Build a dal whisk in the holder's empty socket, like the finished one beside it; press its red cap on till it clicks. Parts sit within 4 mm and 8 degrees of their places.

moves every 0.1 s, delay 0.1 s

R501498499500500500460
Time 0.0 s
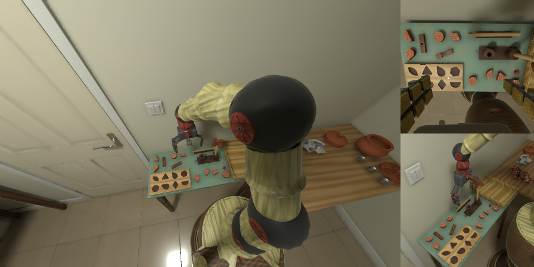C552 R486668357500600500597500524132e529533286

R503501503500503500460
R506506508501506500460
R509510511501511500500
R509510512501516500460
R508510511502519500460
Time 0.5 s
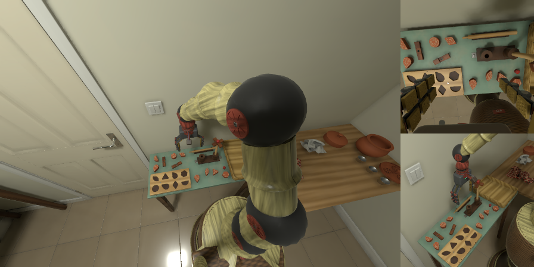C552 R488671361501600500599499512117e528534289

R508510511502521500460
R508510511502521500460
R508511511502521500460
R508513512502520500460
R508514512502520500460
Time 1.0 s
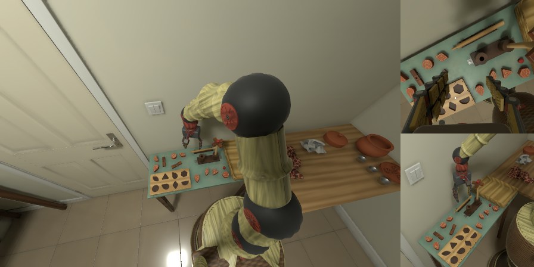C552 R492678367501600502597499474071e527537295

R509514513503521500468
R509515513503521500500
R509516514502521501500
R509517513502520501500
R510516513502520500500
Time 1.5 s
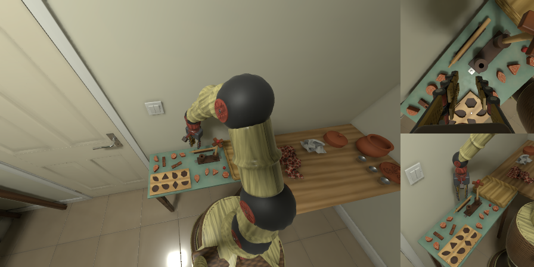C552 R496687374502600505580501440034e525541303

R509515513502521500500
R508514512502521500500
R507513511502521500500
R507512510502521500500
R508513509502520500500
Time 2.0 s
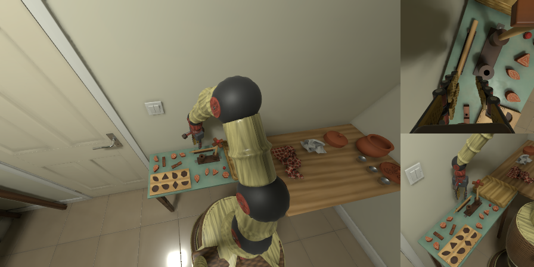C552 R499695380505600506555503416034e524547311

R508513509502519500500
R507511510502517500500
R506511509502512500500
R506510508501508500500
R505507504
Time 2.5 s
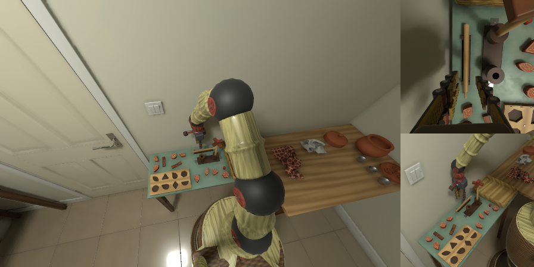C552 R502702386507599507525505403034e523552317

hold
R501499500501500500500
hold
R501498499
hold
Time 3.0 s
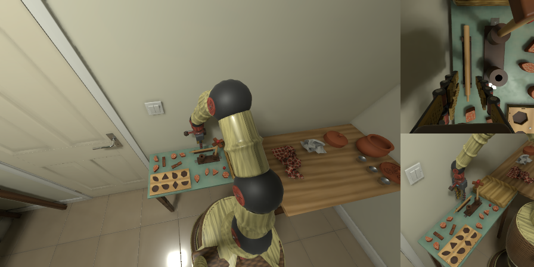C552 R503704387508599507522505403034e523553319

hold
hold
R502497499
hold
R502497499
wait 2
R502510500500501500500
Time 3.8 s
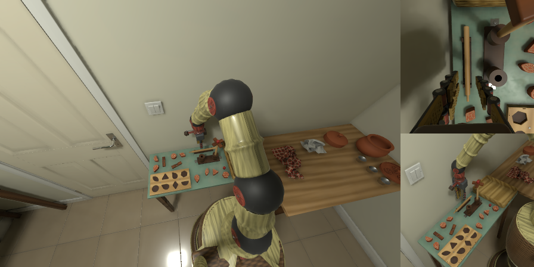C552 R504704387507599507522506403034e523553319

R503522501
R505534502500501501500
R505537503500501501500
R505536501
R503529501500501500500
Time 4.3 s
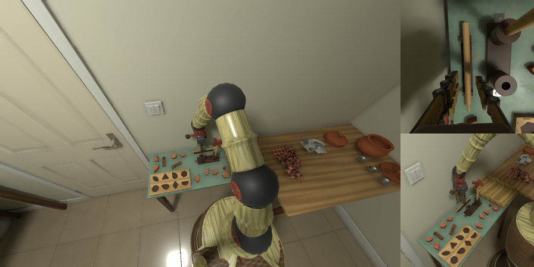C552 R505717388507600506521505402034e521561326

R503519500
R503511500
R502504500
hold
hold
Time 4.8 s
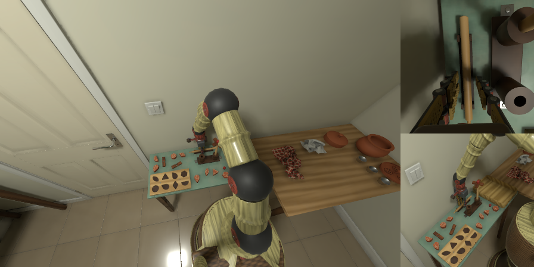C552 R506727388507600506520505402034e520568332

R501498500501500500466
hold
hold
hold
hold
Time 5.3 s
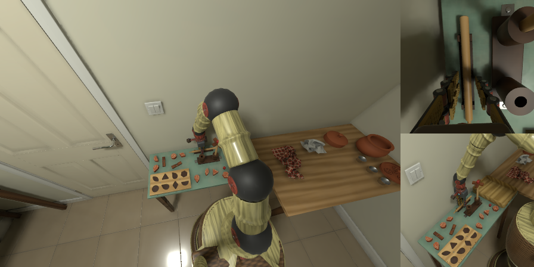C552 R506727389507599507520505402031e520568332

hold
hold
hold
hold
hold
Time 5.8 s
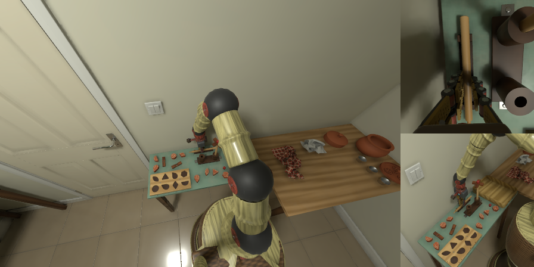C552 R506727389507599507520505402014e520568331

hold
hold
R500487498499499500500
R500473496499497499500
R501457493498493498500
R503450488496488495500
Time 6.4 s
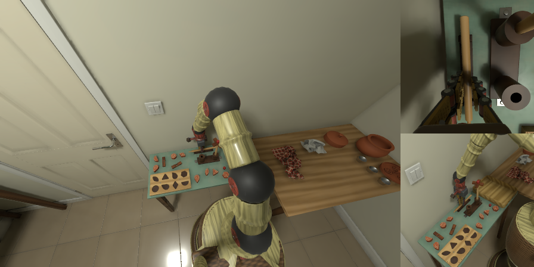C552 R506724388508600506521505402014e520564328

R503448485493483493500
R503451484491479491500
R504457483490477490500
R504461483491477490500
R504466483491477490500
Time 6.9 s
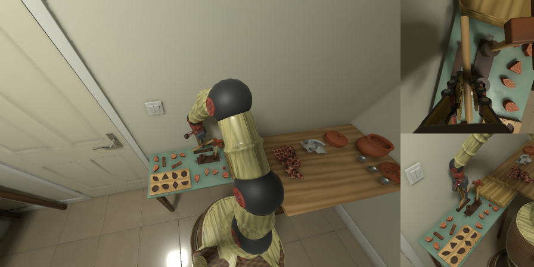C552 R506700382517599501547492412014e521551316

R504468483490477491500
R503473483490476490500
R502475485490476490500
R501480485490477490500
R500484487490478490500
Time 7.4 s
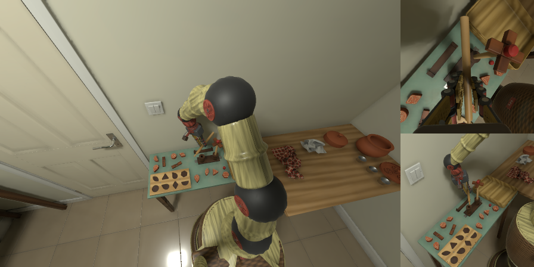C552 R508682373537593496577467446014e519545308

R500488489490478489500
R500490491490477489500
R500493492490477490500
R500495493490478490500
R500497494491479489500
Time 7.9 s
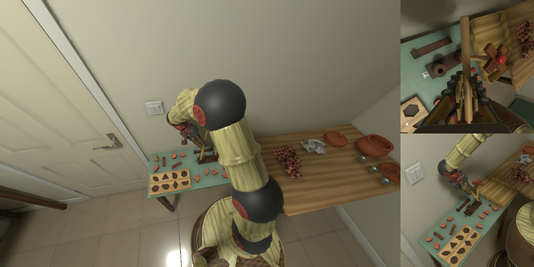C552 R507677368554584499583446488014e514545305

R499498496491478489500
R500498496490478489500
R500499496490479488500
R501499497490479488500
R500500498490479488500
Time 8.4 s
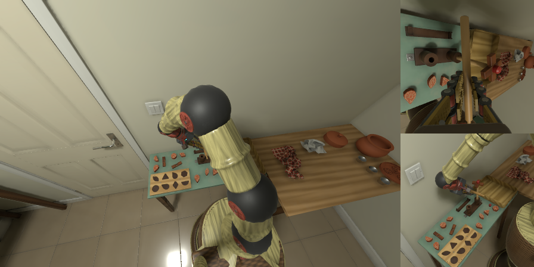C552 R507676366569572510567432529014e506548304

R501500498491479488500
R501500498491479487500
R501500498491479487500
R500500498491479486500
R500500499491479486500
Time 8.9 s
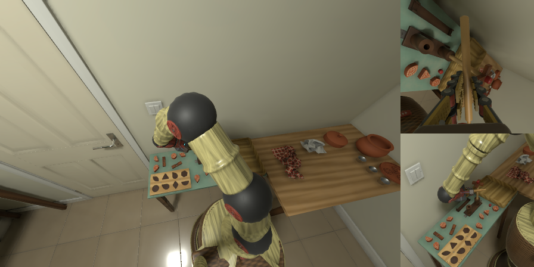C552 R507677365577558527533428562014e499552303

R501501500491480486500
R501501500492480485500
R501501500492480485500
R501501500493480485500
R501500500493481484500
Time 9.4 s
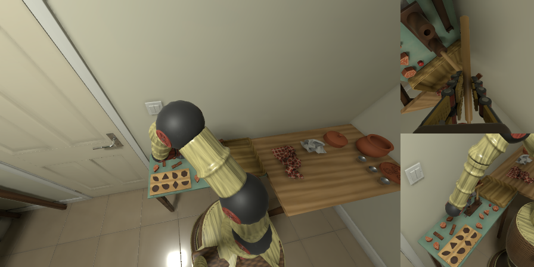C552 R506678366577543548488437577014e493555301

R501500500494481484500
R501501501494481483500
R501501501494480483500
R501501501495481483500
R501501501496481483500
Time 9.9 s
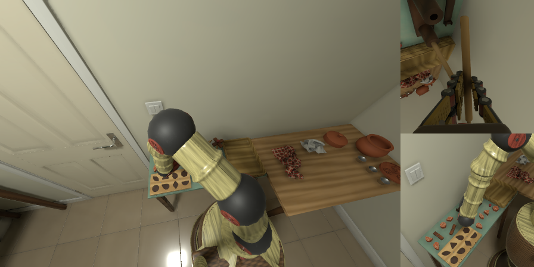C552 R506679367566528569444457571014e488560299

R500502501496481482500
R501502500497481482500
R501502500498482482500
R501503500499484484500
R501504500499486486500
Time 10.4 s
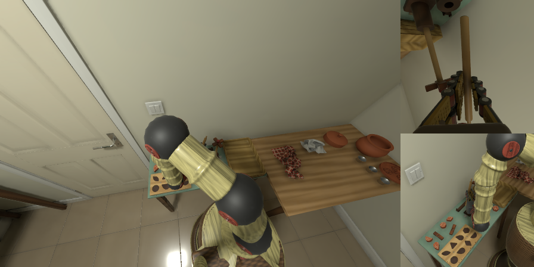C552 R506681368546515587414484548014e484566300

R501505498499489490500
R501504497500493494500
R501502497500497497500
hold
R501499499500500500500
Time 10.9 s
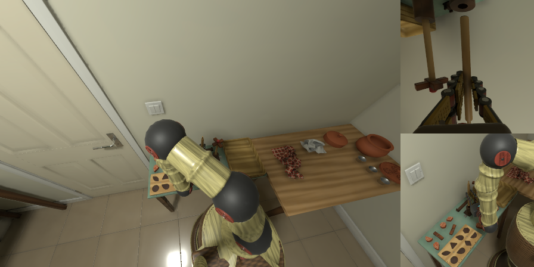C552 R506683367533509594406500533014e481572303

hold
hold
R502500500
R502501500
R502502499501500500500
R502502499
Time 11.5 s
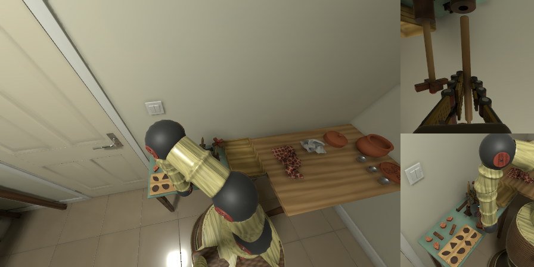C552 R506684367533509594406500533014e481573304

R502503499
R502503499
R502503499
R502503499
R501504499
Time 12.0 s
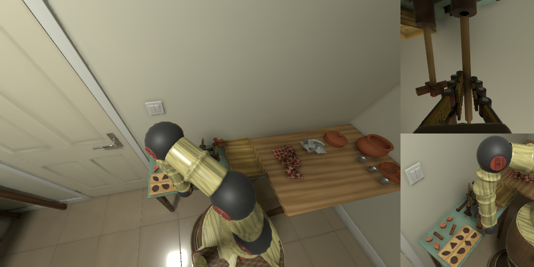C552 R506687367533508594406500533014e480576305

R501504499
R501504499
R501504500
R501504500
R501504499
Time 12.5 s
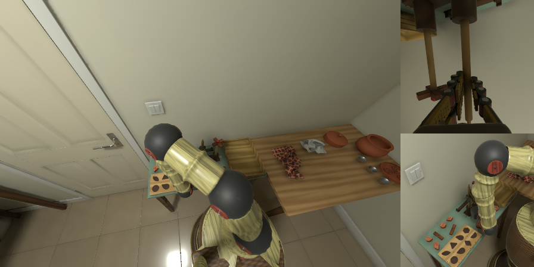C552 R506690367533508594406500533014e478579306

R501504499
R501504499
R501504499
R501504499
R502505499
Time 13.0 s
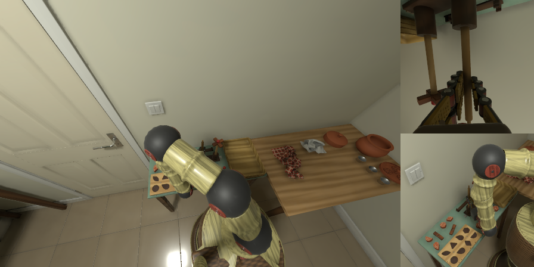C552 R506692367533508594406500533014e477582307

R502505499
R501504499
R501504500
R501504500
R501504499
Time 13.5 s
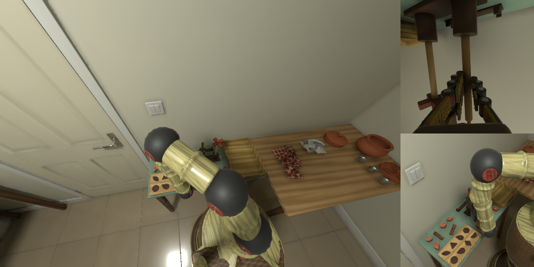C552 R506696367533508594406500533014e475585308

R501504499
R501504499
R501504499
R501504499
R501504500
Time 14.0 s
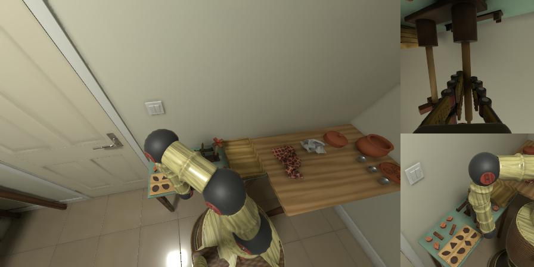C552 R506699367533508594406500533014e474588308

R501504500
R501504499
R501504499
R501504499
R502504499
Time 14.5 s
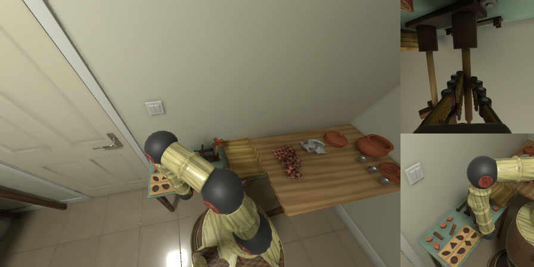C552 R506702367533508594406500533014e473592309

hold
R501499500
hold
hold
hold
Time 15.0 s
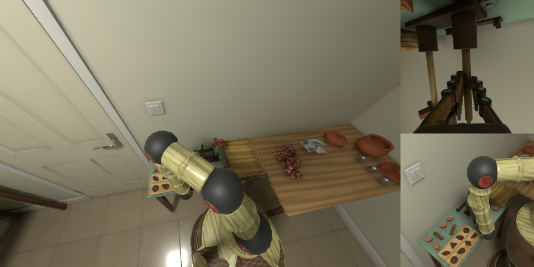C552 R506702367533509594406500533014e473592309

hold
hold
R502499499500500501526
hold
hold
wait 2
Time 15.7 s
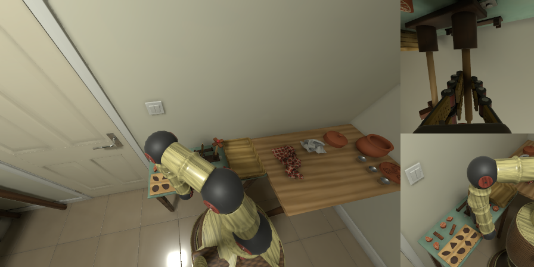C552 R506702367533508594406500533015e473592310

hold
hold
hold
hold
hold
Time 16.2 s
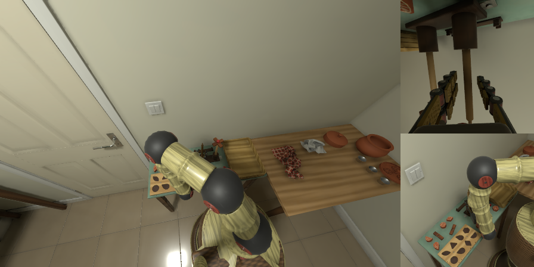C552 R506702367533508594406499533040e473592309

hold
hold
hold
hold
hold
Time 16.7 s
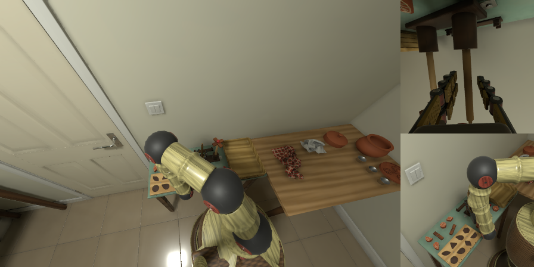C552 R506702367533508594406499533040e473592309

hold
R496497491499503499500
R491497482497508497496
R485497480495514495500
R483498483492519495500
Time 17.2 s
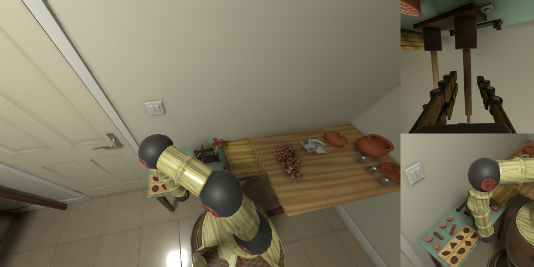C552 R504701362540510591408503540040e470590305

R483499488489522496500
R484500491487523497500
R484500493485523499500
R483500494485522502500
R482500495484521505500
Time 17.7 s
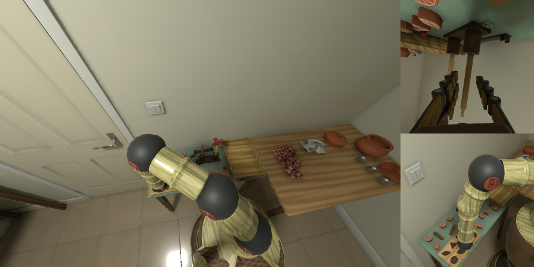C552 R495701357572523566430520569036e467583300

R481501496483520507500
R480501497483518510500
R480502498483516512500
R479502500484515515500
R478503501485514517500
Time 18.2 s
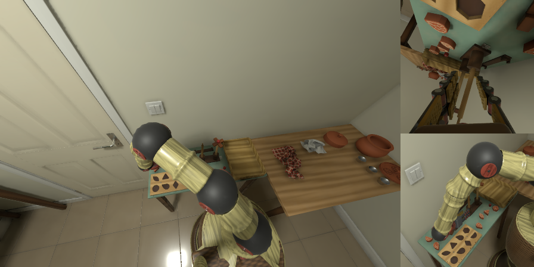C552 R485703355582546533449533580036e471577305

R478503502486512519500
R478504503487510521500
R478505504489509523500
R479505504491508524500
R481506503493506525500
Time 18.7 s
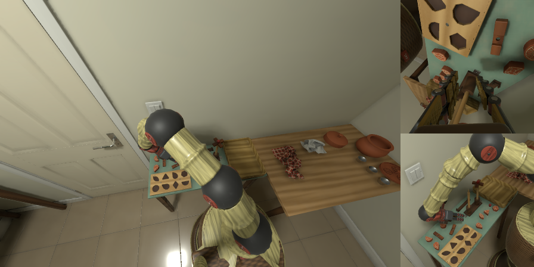C552 R472706356562579500454536581036e480571312

R483506503495505527500
R484507503498504527500
R484507503500504526500
R485507502502503523500
R487507502504502520500
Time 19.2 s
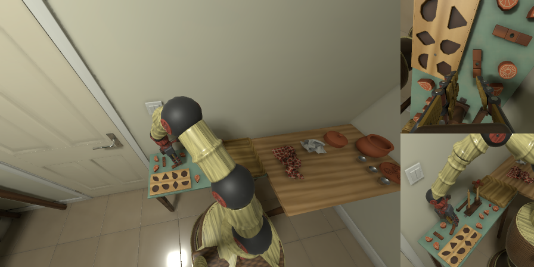C552 R462711358521597492448518583036e492562314

R490508501504501515500
R492508500502501509500
R496505500501501505500
hold
hold
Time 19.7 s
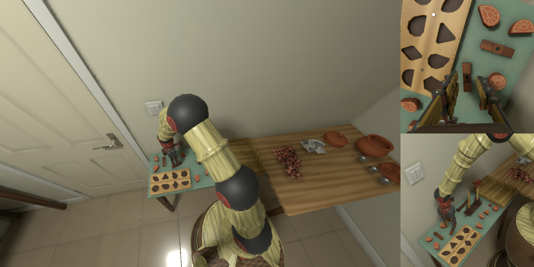C552 R457715358502600496448505585036e496560314

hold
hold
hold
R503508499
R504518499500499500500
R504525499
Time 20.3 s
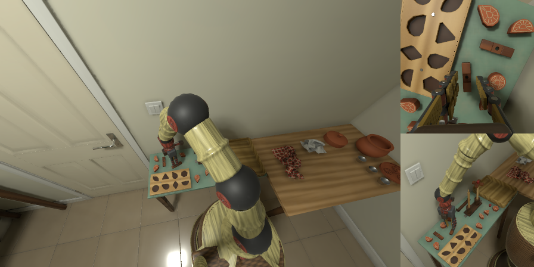C552 R457715358502600496448504585036e496561315

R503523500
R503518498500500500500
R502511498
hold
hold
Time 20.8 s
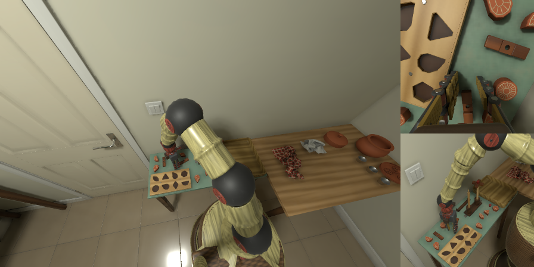C552 R458728358503600496447505585036e493568319

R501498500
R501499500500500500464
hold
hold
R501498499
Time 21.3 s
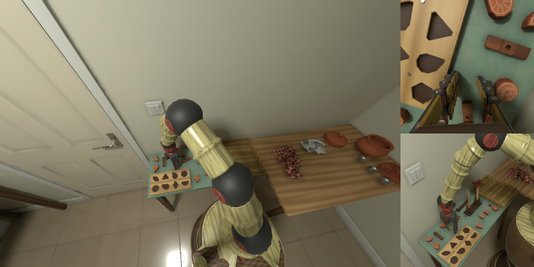C552 R458728358503600496447505585036e493568320

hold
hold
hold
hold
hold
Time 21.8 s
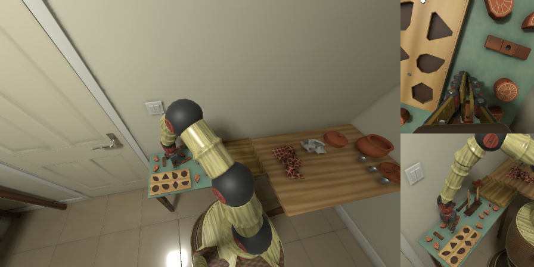C552 R458728358503600496447505585004e493568320

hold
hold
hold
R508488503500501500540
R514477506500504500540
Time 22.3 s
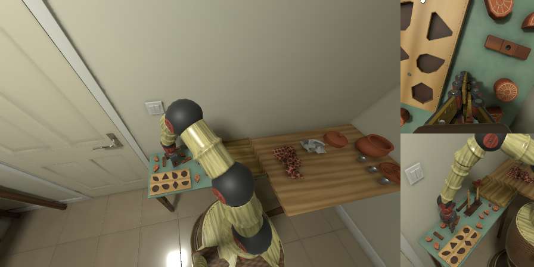C552 R458728358503600496447505585000e493568319

R519466508501512500540
R520462507501520500540
R514465505501524500540
R509472502500526499540
R505479500500527499540
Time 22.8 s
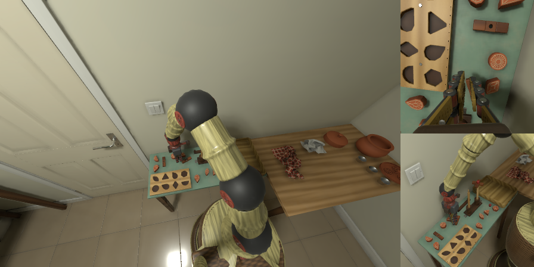C552 R466713362501600497470503595013e502557315

R504480500501528500540
R507482501501527500540
R511482504501527500540
R516490508501526500540
R519499511501524500538
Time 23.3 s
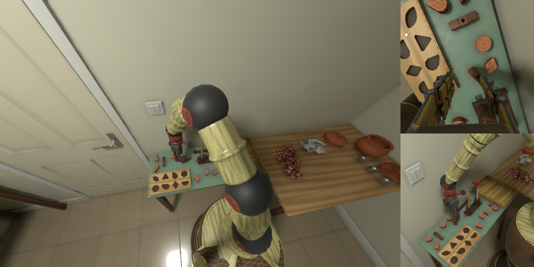C552 R468704363500600498514502599053e508551311

R517510510500525500500
R511515508500526500500
R507516504501527499500
R504515502502526499500
R504514501501524500500
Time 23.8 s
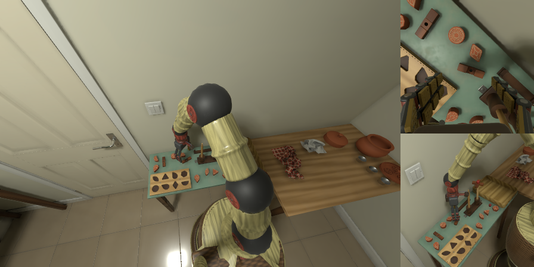C552 R475708368500600499562501579096e510554315

R504512501501520501500
R505511503501514500500
R506510502501509500500
R504506501
R502500499500501500500
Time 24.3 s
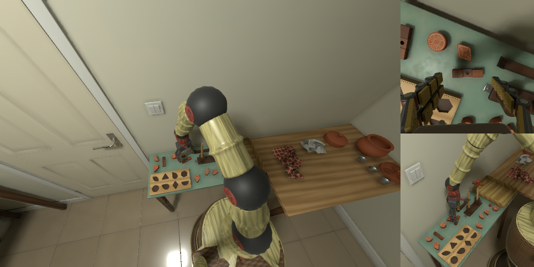C552 R477716369500600500584500555096e508558319

R501498499500500500500
hold
R501500499
R500508499
R500518499
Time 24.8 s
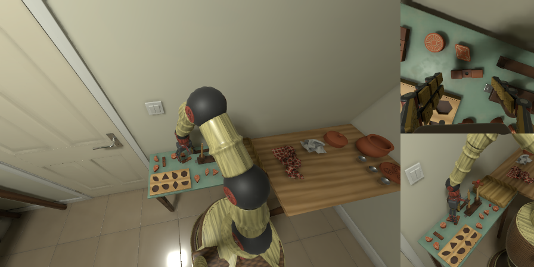C552 R477716369500600500584500554096e508558319

R500524500
R501523500
R501517500
R502511499
R501504498
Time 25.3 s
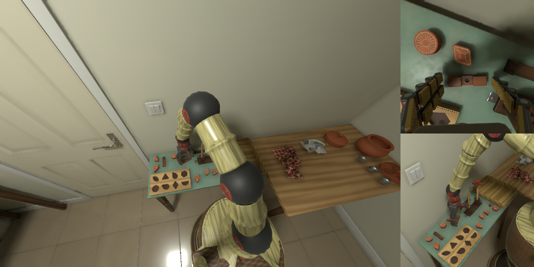C552 R477728369500600500584500554096e505566325

hold
hold
R501499500500500500460
R501499500500500500460
R501498500500500500460
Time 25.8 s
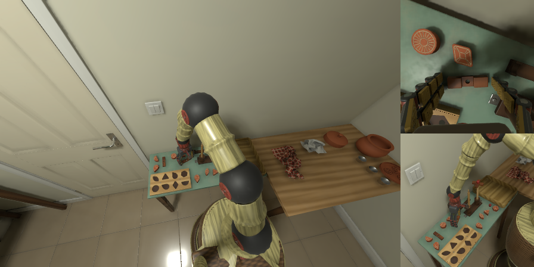C552 R477729369500600500584500554096e504567325

hold
R501498499500500501460
R501499499500500501460
R502499499500500500490
R502499499500500500490
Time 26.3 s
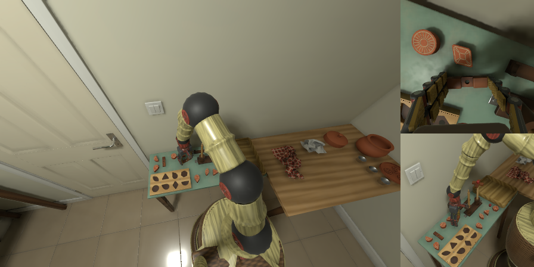C552 R477729369499600500584500554079e504567326

R501499499500500500490
hold
hold
hold
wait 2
R502487500
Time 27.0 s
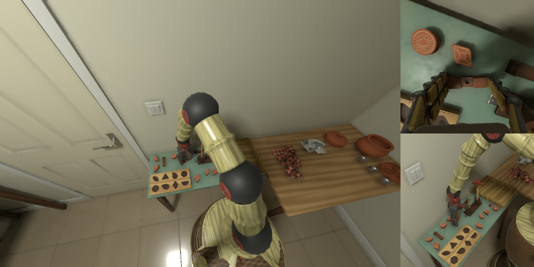C552 R477729369500600500584500554079e504567325

R503474500500501500500
R505458501500502500500
R507450500500504500500
R510445503500505500500
R513445505499507500500
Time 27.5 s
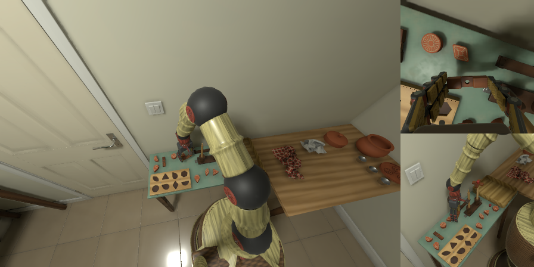C552 R479714369500600501586500551079e510557318

R515445507499508500500
R516445508499508500500
R518446508500508499500
R520447508500509499500
R525450506500509499500
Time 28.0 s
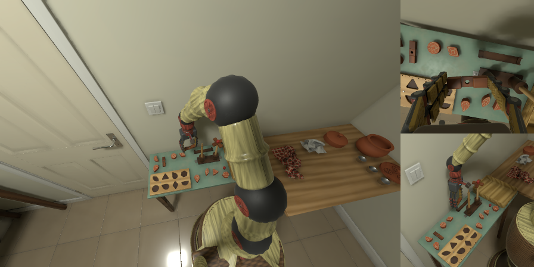C552 R486687373499600501592501539079e521543306

R530454503499510500500
R533466497499511500500
R534479493500510500500
R529492493500507499500
R520499496500504499500
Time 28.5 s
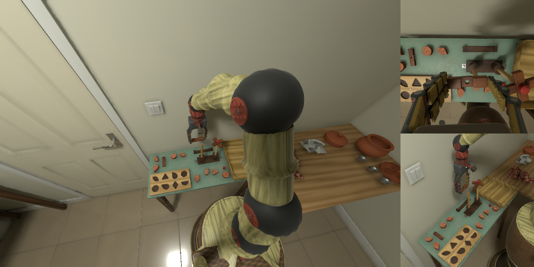C552 R500667374499600500597501522079e532535294

R510502499499502499500
R504501500
hold
hold
hold
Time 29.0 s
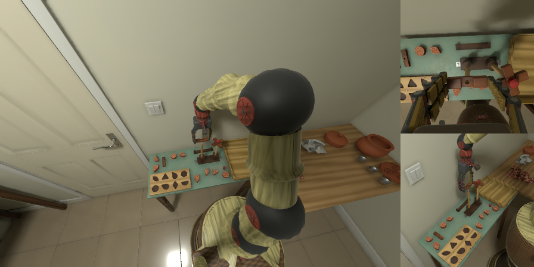C552 R505668373500600500598500519079e534534293

hold
R501499498
R501499497
R502500495
R502500495
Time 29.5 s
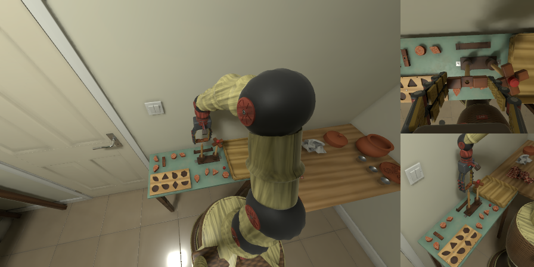C552 R505668373500600500598500519079e534534293

R502500495
R502500495
R502500495e498498503
R502500495
R501501496
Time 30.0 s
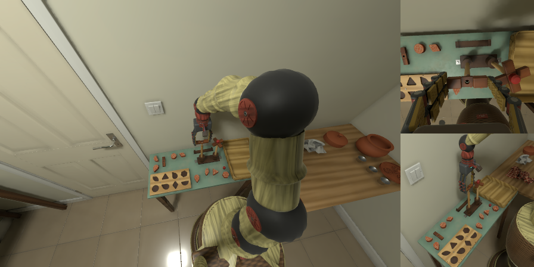C552 R506669370500600500598500519079e534534292

R501503497
R501503499
R502504499
R502504499
R502504499
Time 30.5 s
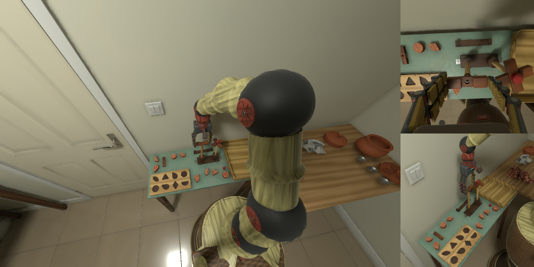C552 R506672370500600500598500519079e534535293

R501504499
R501504499
R501504499
R501504499
R501504499
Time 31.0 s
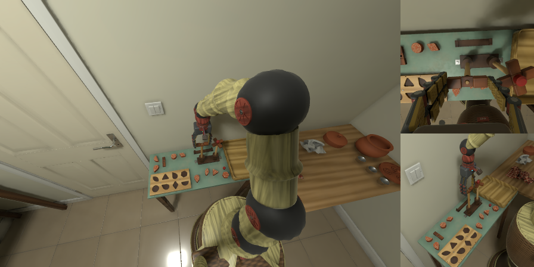C552 R506675370500600500598500519079e533535295

R501503499
R502504499
R502504500
R501504500
R501504499
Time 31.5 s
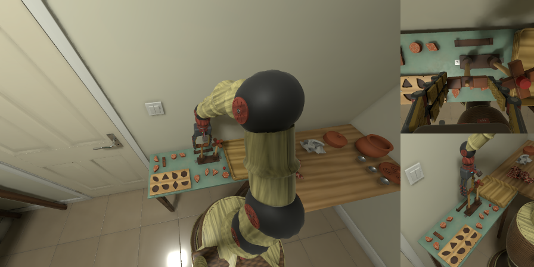C552 R506677370500600500598500519079e532536297

R501499499
hold
hold
hold
hold
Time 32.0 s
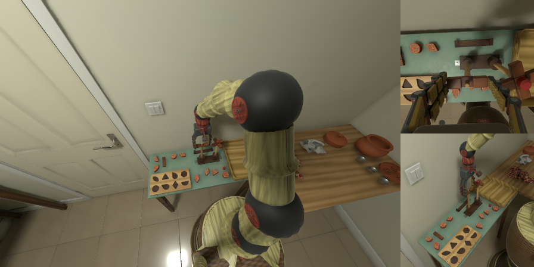C552 R506677370500600500598500519079e532537297

hold
R501499499500500500510
R501499498500500500508
hold
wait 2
R502498500
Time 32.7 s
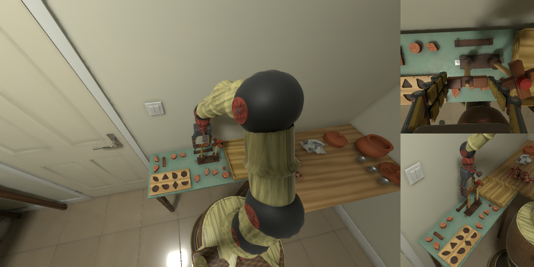C552 R506677370500600500598500519081e532536297

hold
hold
hold
hold
hold
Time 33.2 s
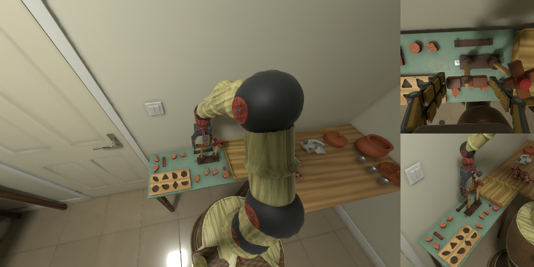C552 R506677370500600500598500519087e532536297

hold
hold
R499488499500499500500
R495476498500496500509
R485469498501490500500
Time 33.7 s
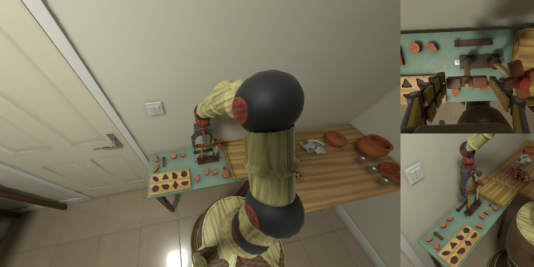C552 R505676369500600500598500519087e533536296

R474472497500484500500
R464481498500479500500
R459492498500476500500
R456504498500474500500
R456513497499474501500
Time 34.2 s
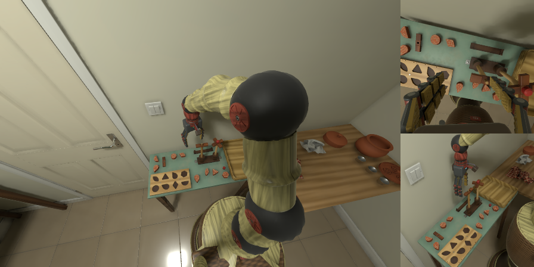C552 R490665369501600501588499548094e529534292

R456522497500475501500
R457529497500475501500
R459534496500475501500
R462537497500475501500
R465538498501474501500
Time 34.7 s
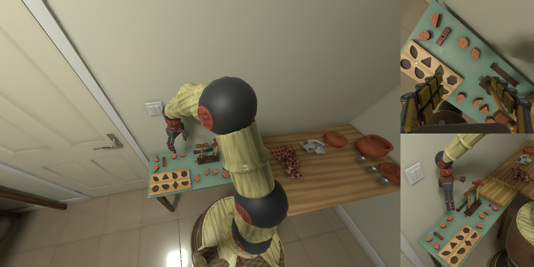C552 R467678368501600500557500582096e515542301

R467537498501474501500
R470535498500474501500
R472535497500474501500
R472536497500474501500
R472536498501476502500
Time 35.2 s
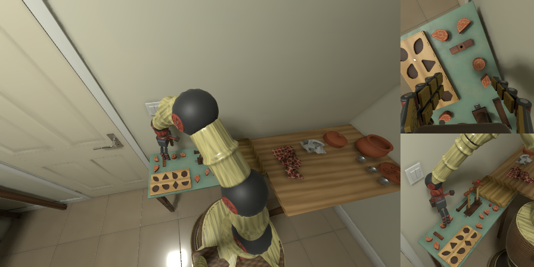C552 R450698366501600500513500599096e500554309

R474534498501480502500
R478530498501485501500
R484522498500491501500
R490515499
R496506500
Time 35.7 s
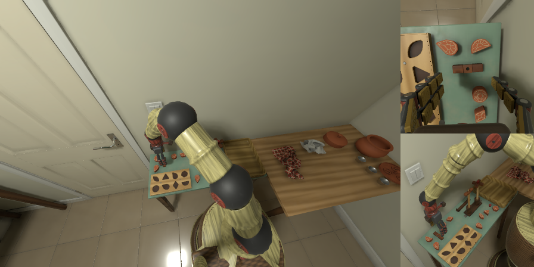C552 R437715365501600500480500598096e489567315

R499501499
hold
hold
R501509500501499500500
R500519500
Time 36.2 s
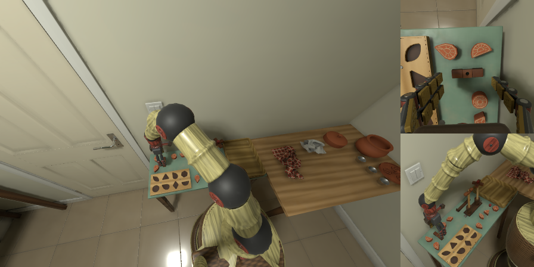C552 R435717365500600500480500598096e487569315

R501525499
R500523500
R501518499
R501511499
hold
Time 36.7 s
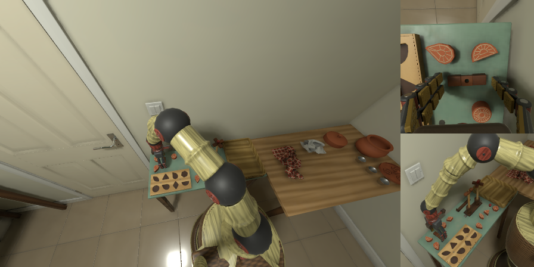C552 R435729365500600500479500598096e484576318

R502500499
R502498499500500500460
R501499499500500500460
R501498500500500500460
R501498499
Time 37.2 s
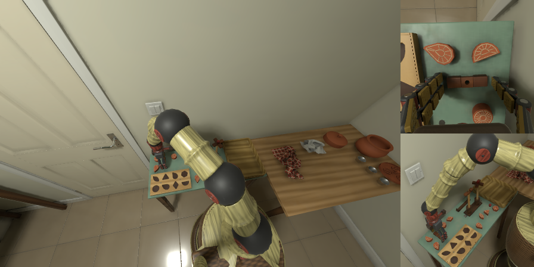C552 R435730365500600501479499598096e483577319

R501498499500500500460
R501498499500500500460
R501498499500500500490
R501498499500500500490
R501498499500500500490
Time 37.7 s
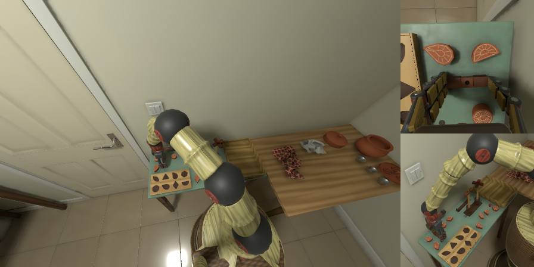C552 R435730365500600501479499598079e483577319

hold
hold
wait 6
R504487500
R508475500
R516461500
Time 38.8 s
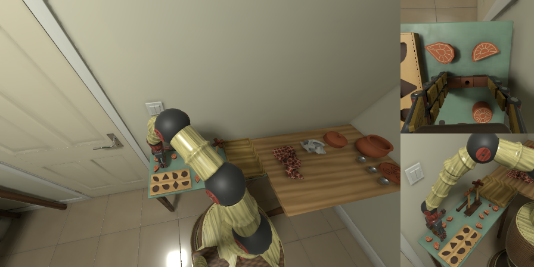C552 R436727365500600501479499598079e484576318

R524456499
R531454501
R536455501
R537456501
R537456501500501499500
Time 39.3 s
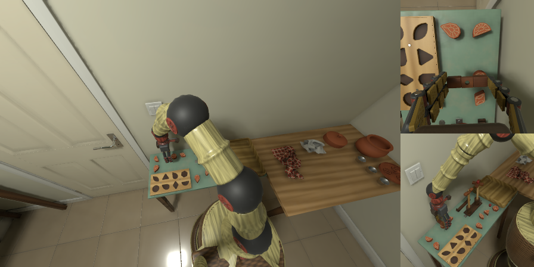C552 R450705366499600501479499598079e497560312

R537456500
R536456500
R537456500
R538457501499501499500
R540459501
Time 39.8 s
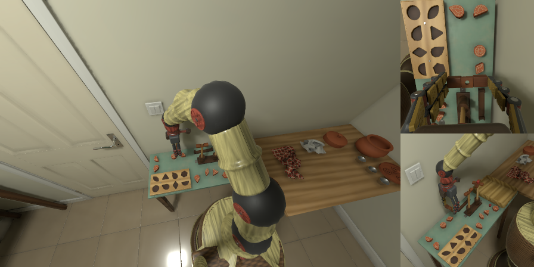C552 R466685367500600501480499598079e513545302

R543462502
R547468503
R549475504
R546487504
R541497503
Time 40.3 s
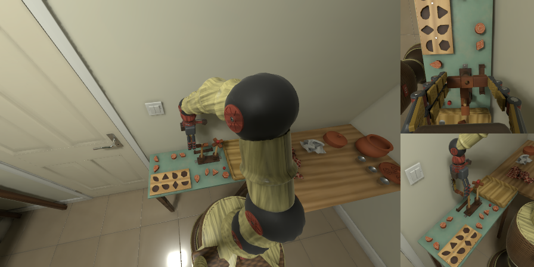C552 R491667369499600500481499598079e528536293

R531504502
R521505501
R511503500
hold
hold
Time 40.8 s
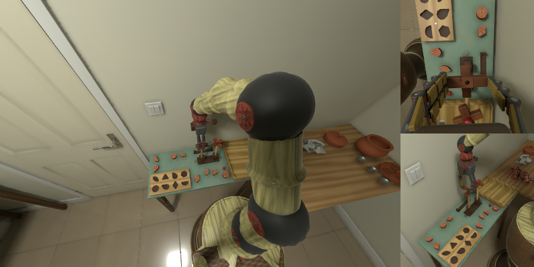C552 R502669369500600500481500598079e533535292

R501498499
hold
R503499499
R505500499
R506500499
R506500500
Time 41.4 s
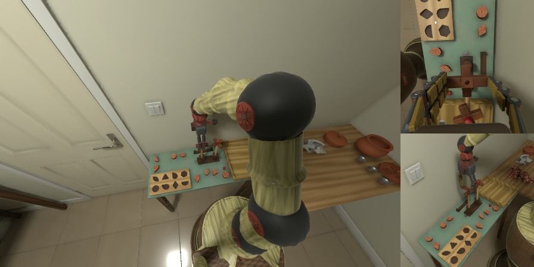C552 R503669369500600500481500598079e533535292

R506500500
R505501499
R505500499
R505500499
R504502499
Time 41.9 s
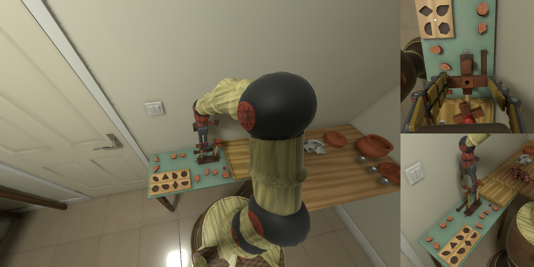C552 R505670370500600500481500598079e534535292

R503504499
R502504499
R501504499
R501504499
R501504499
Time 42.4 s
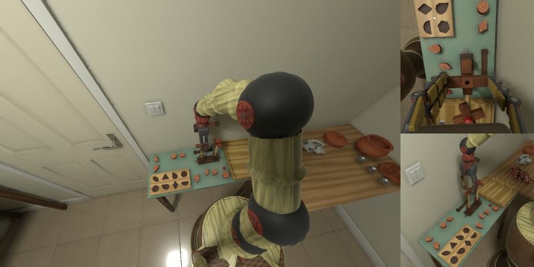C552 R506672370500600500481500598079e533535293

R502504499
R502504499
R501504499
R501504499
R501504499
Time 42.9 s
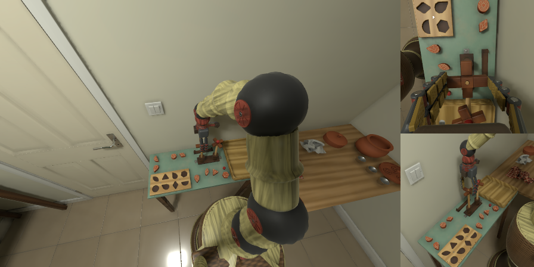C552 R506676370500600500481500598079e533536295

R501504499
R501504500
R502504499
hold
R501499500
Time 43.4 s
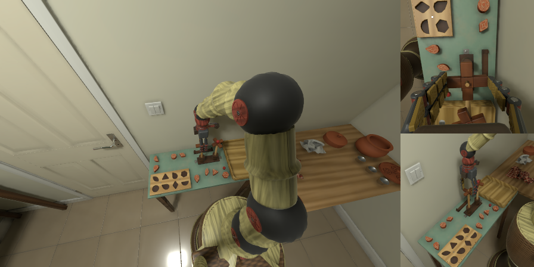C552 R505677370500600500481500598079e532537296

R501499499
hold
hold
hold
hold
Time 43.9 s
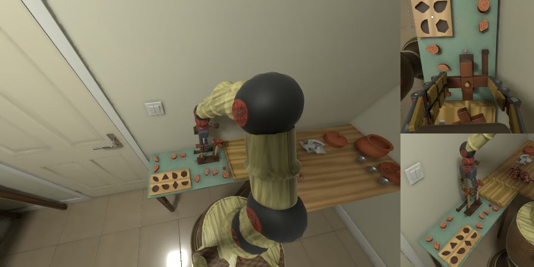C552 R506677370500600500481500598079e532537296

hold
R502499499500500500515
hold
hold
R501499499
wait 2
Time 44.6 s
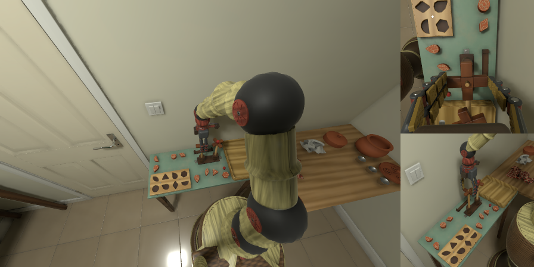C552 R506677370500600500481500598083e533537296

hold
hold
hold
hold
hold
R502487498
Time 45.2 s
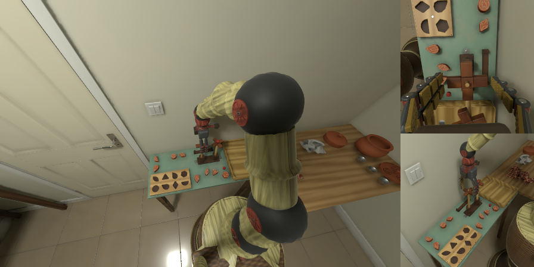C552 R506677370500600500481500598094e532537296

R505475496500500500460
R512466490500500500460
R521466482500501500460
R530474474500502501500
R535486467500503500460
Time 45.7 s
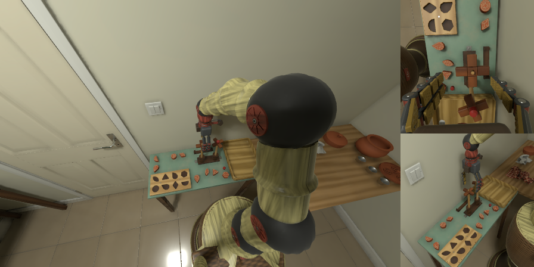C552 R510666366500600501481499598090e537532285

R537503464499503500460
R536516466499503500460
R534529470499502500467
R531536475500502499500
R529542482
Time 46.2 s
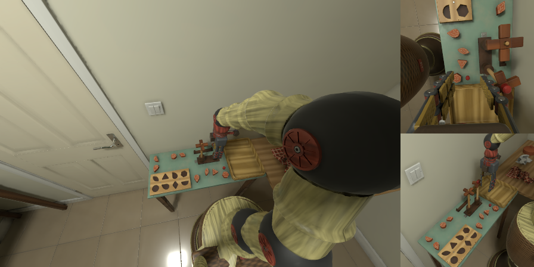C552 R528669350499600501486499599048e543530273

R527545488500501499500
R524548496
R521548504
R517548511
R514547517500501499500
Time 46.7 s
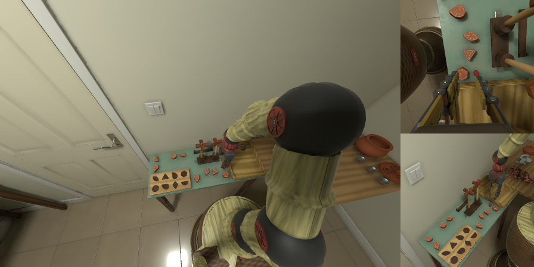C552 R541693346499600500488500599033e545536288

R511541519
R509534518
R507525512
R505517506
R503507502
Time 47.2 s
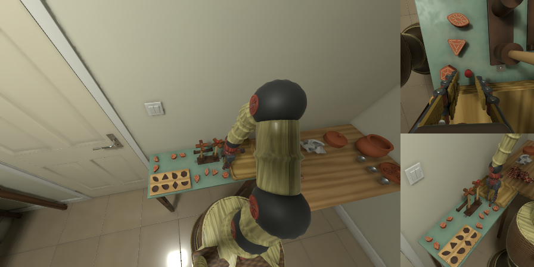C552 R546714353500600499488501599033e546549310

hold
hold
hold
hold
hold
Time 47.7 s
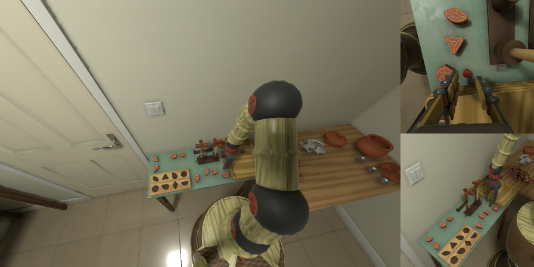C552 R547716354500600500488500599033e547550313

R500499499
R499499499
hold
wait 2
R501509499
R502519499
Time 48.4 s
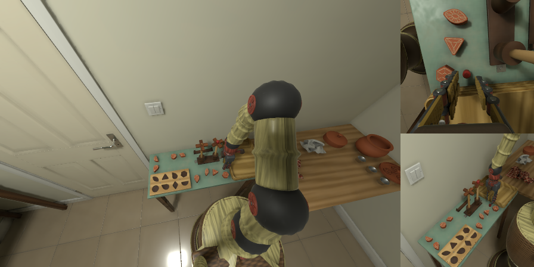C552 R546716354500600500488500599033e547550313

R502525498
R501523500
R500517499
R500511498
hold
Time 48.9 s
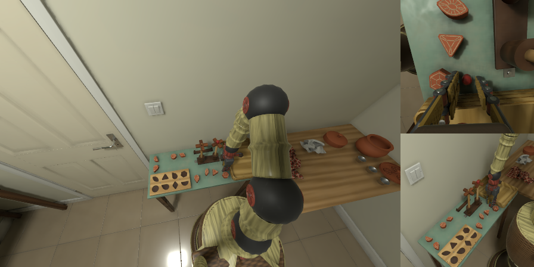C552 R547728353500600500488500599033e547558321

R501500499
hold
R500499499500500501467
hold
hold
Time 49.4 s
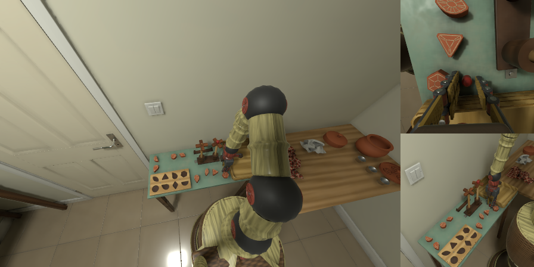C552 R547729354500600500488500599033e547559323

hold
hold
hold
hold
hold
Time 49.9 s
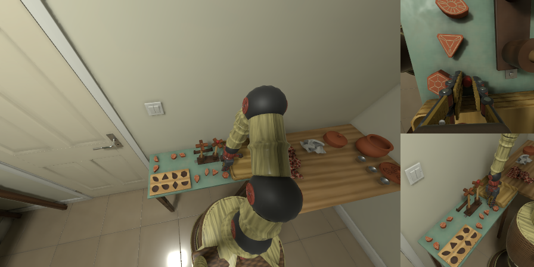C552 R547729354499600500488500599019e547559323

hold
hold
R500488497
R499476493
R496464486
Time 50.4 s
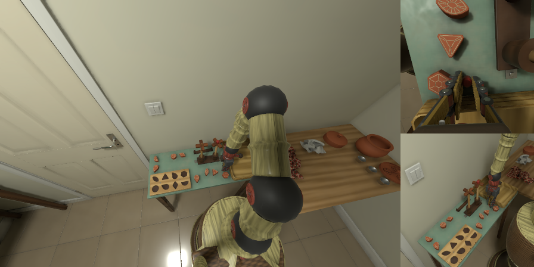C552 R547728353499600500488500599019e547558321

R492458478
R488454475
R486453477
R482452484
R479451493
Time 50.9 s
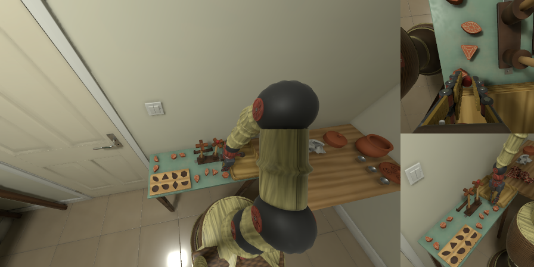C552 R542707344500600501488499599019e545542299

R477451504
R476453513
R474455520
R473458524
R471461526
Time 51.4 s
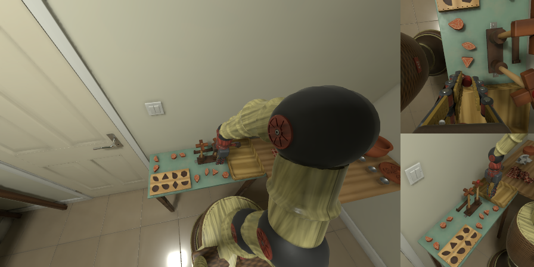C552 R530682347500600501488499599019e542533280

R469465528
R466471531
R464479532
R466489529
R470497524
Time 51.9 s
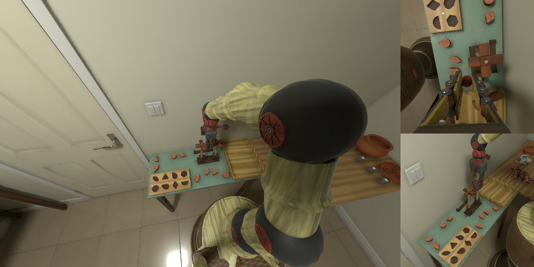C552 R513666362500600500488500599019e538532283

R478503515
R486504508
R493503502
R499500500
hold
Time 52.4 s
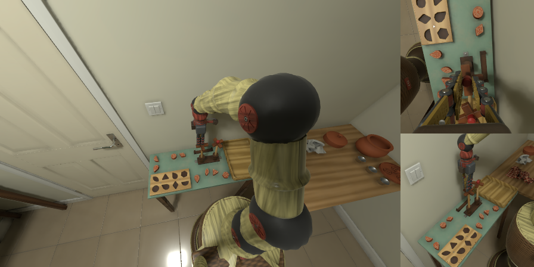C552 R502667369500600500488500599019e534535290

hold
hold
R501499499
hold
R502499498
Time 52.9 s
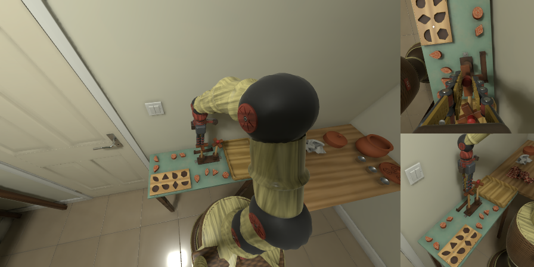C552 R502668369499600500488500599019e534535291

hold
R502498499
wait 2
R502499499
R504500499
R506500500
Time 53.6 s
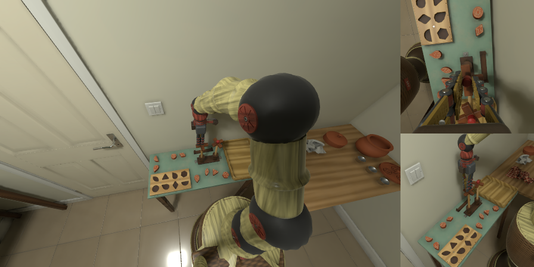C552 R502668369499600500488500599019e534535290

R506500500
R505500500
R505500499
R505500499
R506500500
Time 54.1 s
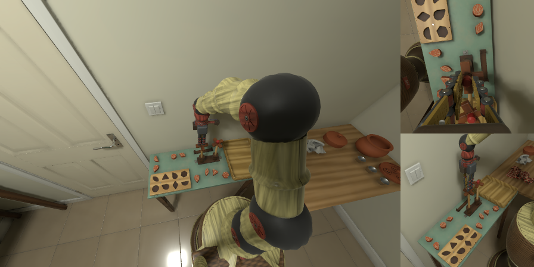C552 R504668370499600500488500599019e534535291

R505501500
R503502500
R501503499
R501504499
R501504499
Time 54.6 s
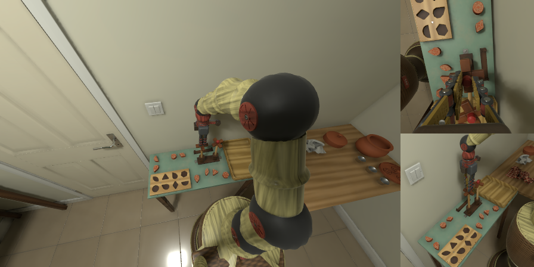C552 R506670370499600500488500599019e534535292

R501503500
R501503499
R502504499
R502504499
R501503499
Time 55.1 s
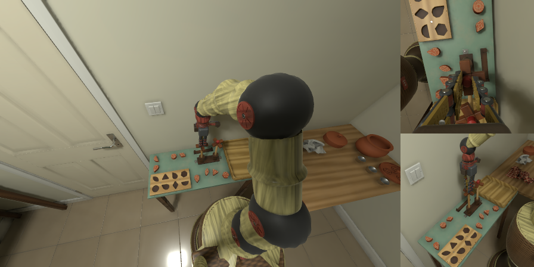C552 R506673370499600500488500599019e534536293

R501499499
hold
hold
hold
hold
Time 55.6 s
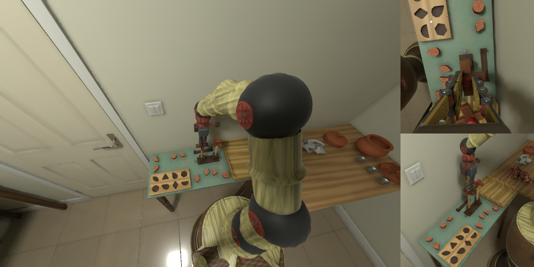C552 R506673370499600500488500599019e534536293

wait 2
R501502499
R501504499
R502506499
R502508499
R502510498
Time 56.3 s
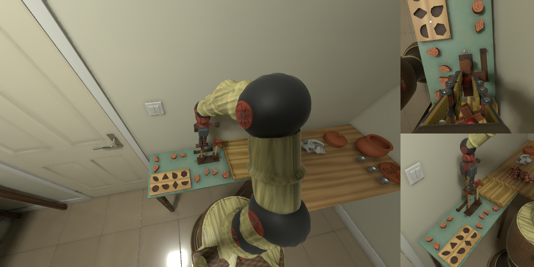C552 R506674371499600501488499599019e533536294

R501511498
R501511498
hold
R502509497
hold
R502507497
R502502497
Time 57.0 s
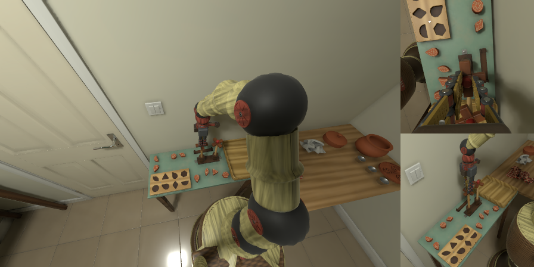C551 R505674371499600501488499599018e533537296

R502499497500500500523
R502498497
hold
hold
hold
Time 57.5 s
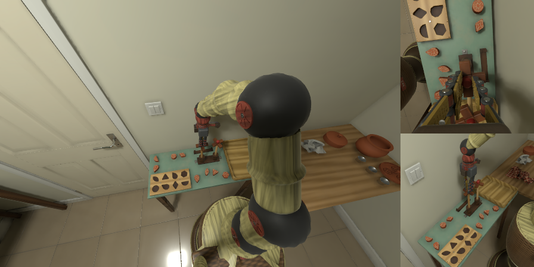C552 R506674370499600501488499599018e534536293

hold
hold
hold
hold
hold
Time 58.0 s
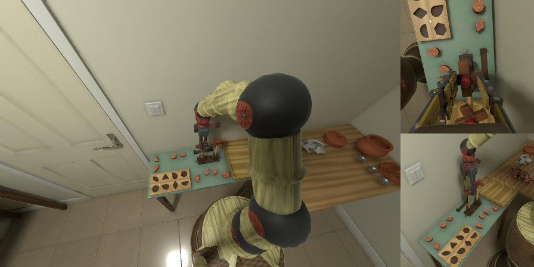C552 R506674370499600501488499599042e534536294

R501496499
R501487499
R502475497
R503464492
R505460484
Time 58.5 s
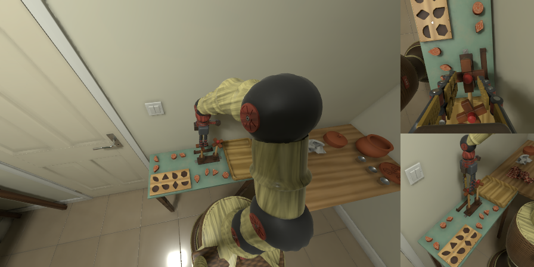C552 R506669369499600500488499599042e535535290

R506463473
R508471465
R507477466
R506483471
R505488479
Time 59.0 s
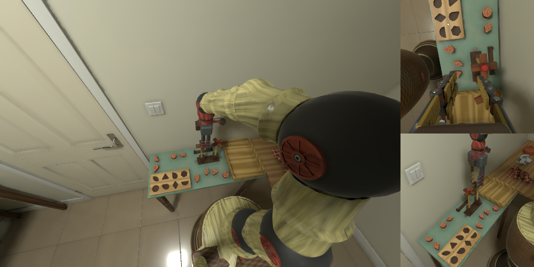C552 R509652355499600502488498599042e541529271

R504493487
R502496494
hold
hold
hold
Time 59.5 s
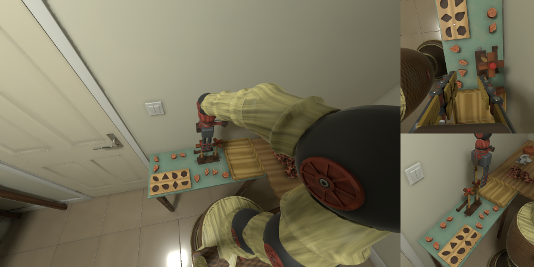C552 R509649351499600501488499599042e544528265

R502498499
hold
hold
hold
hold
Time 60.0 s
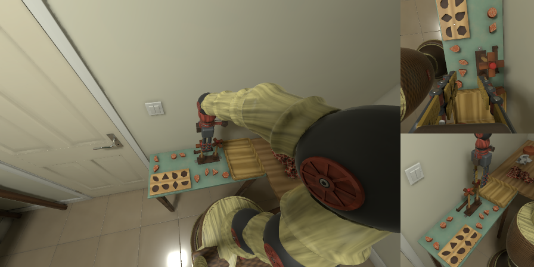C552 R510649351499600501488499599042e544528265

hold
hold
hold
hold
hold
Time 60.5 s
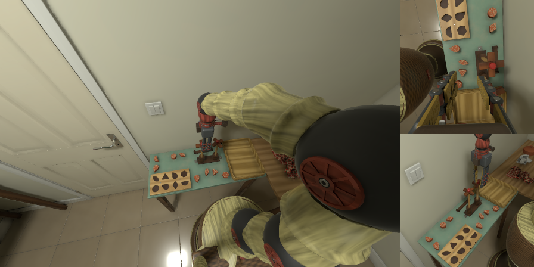C552 R510649351499600500488499599042e544528265

done
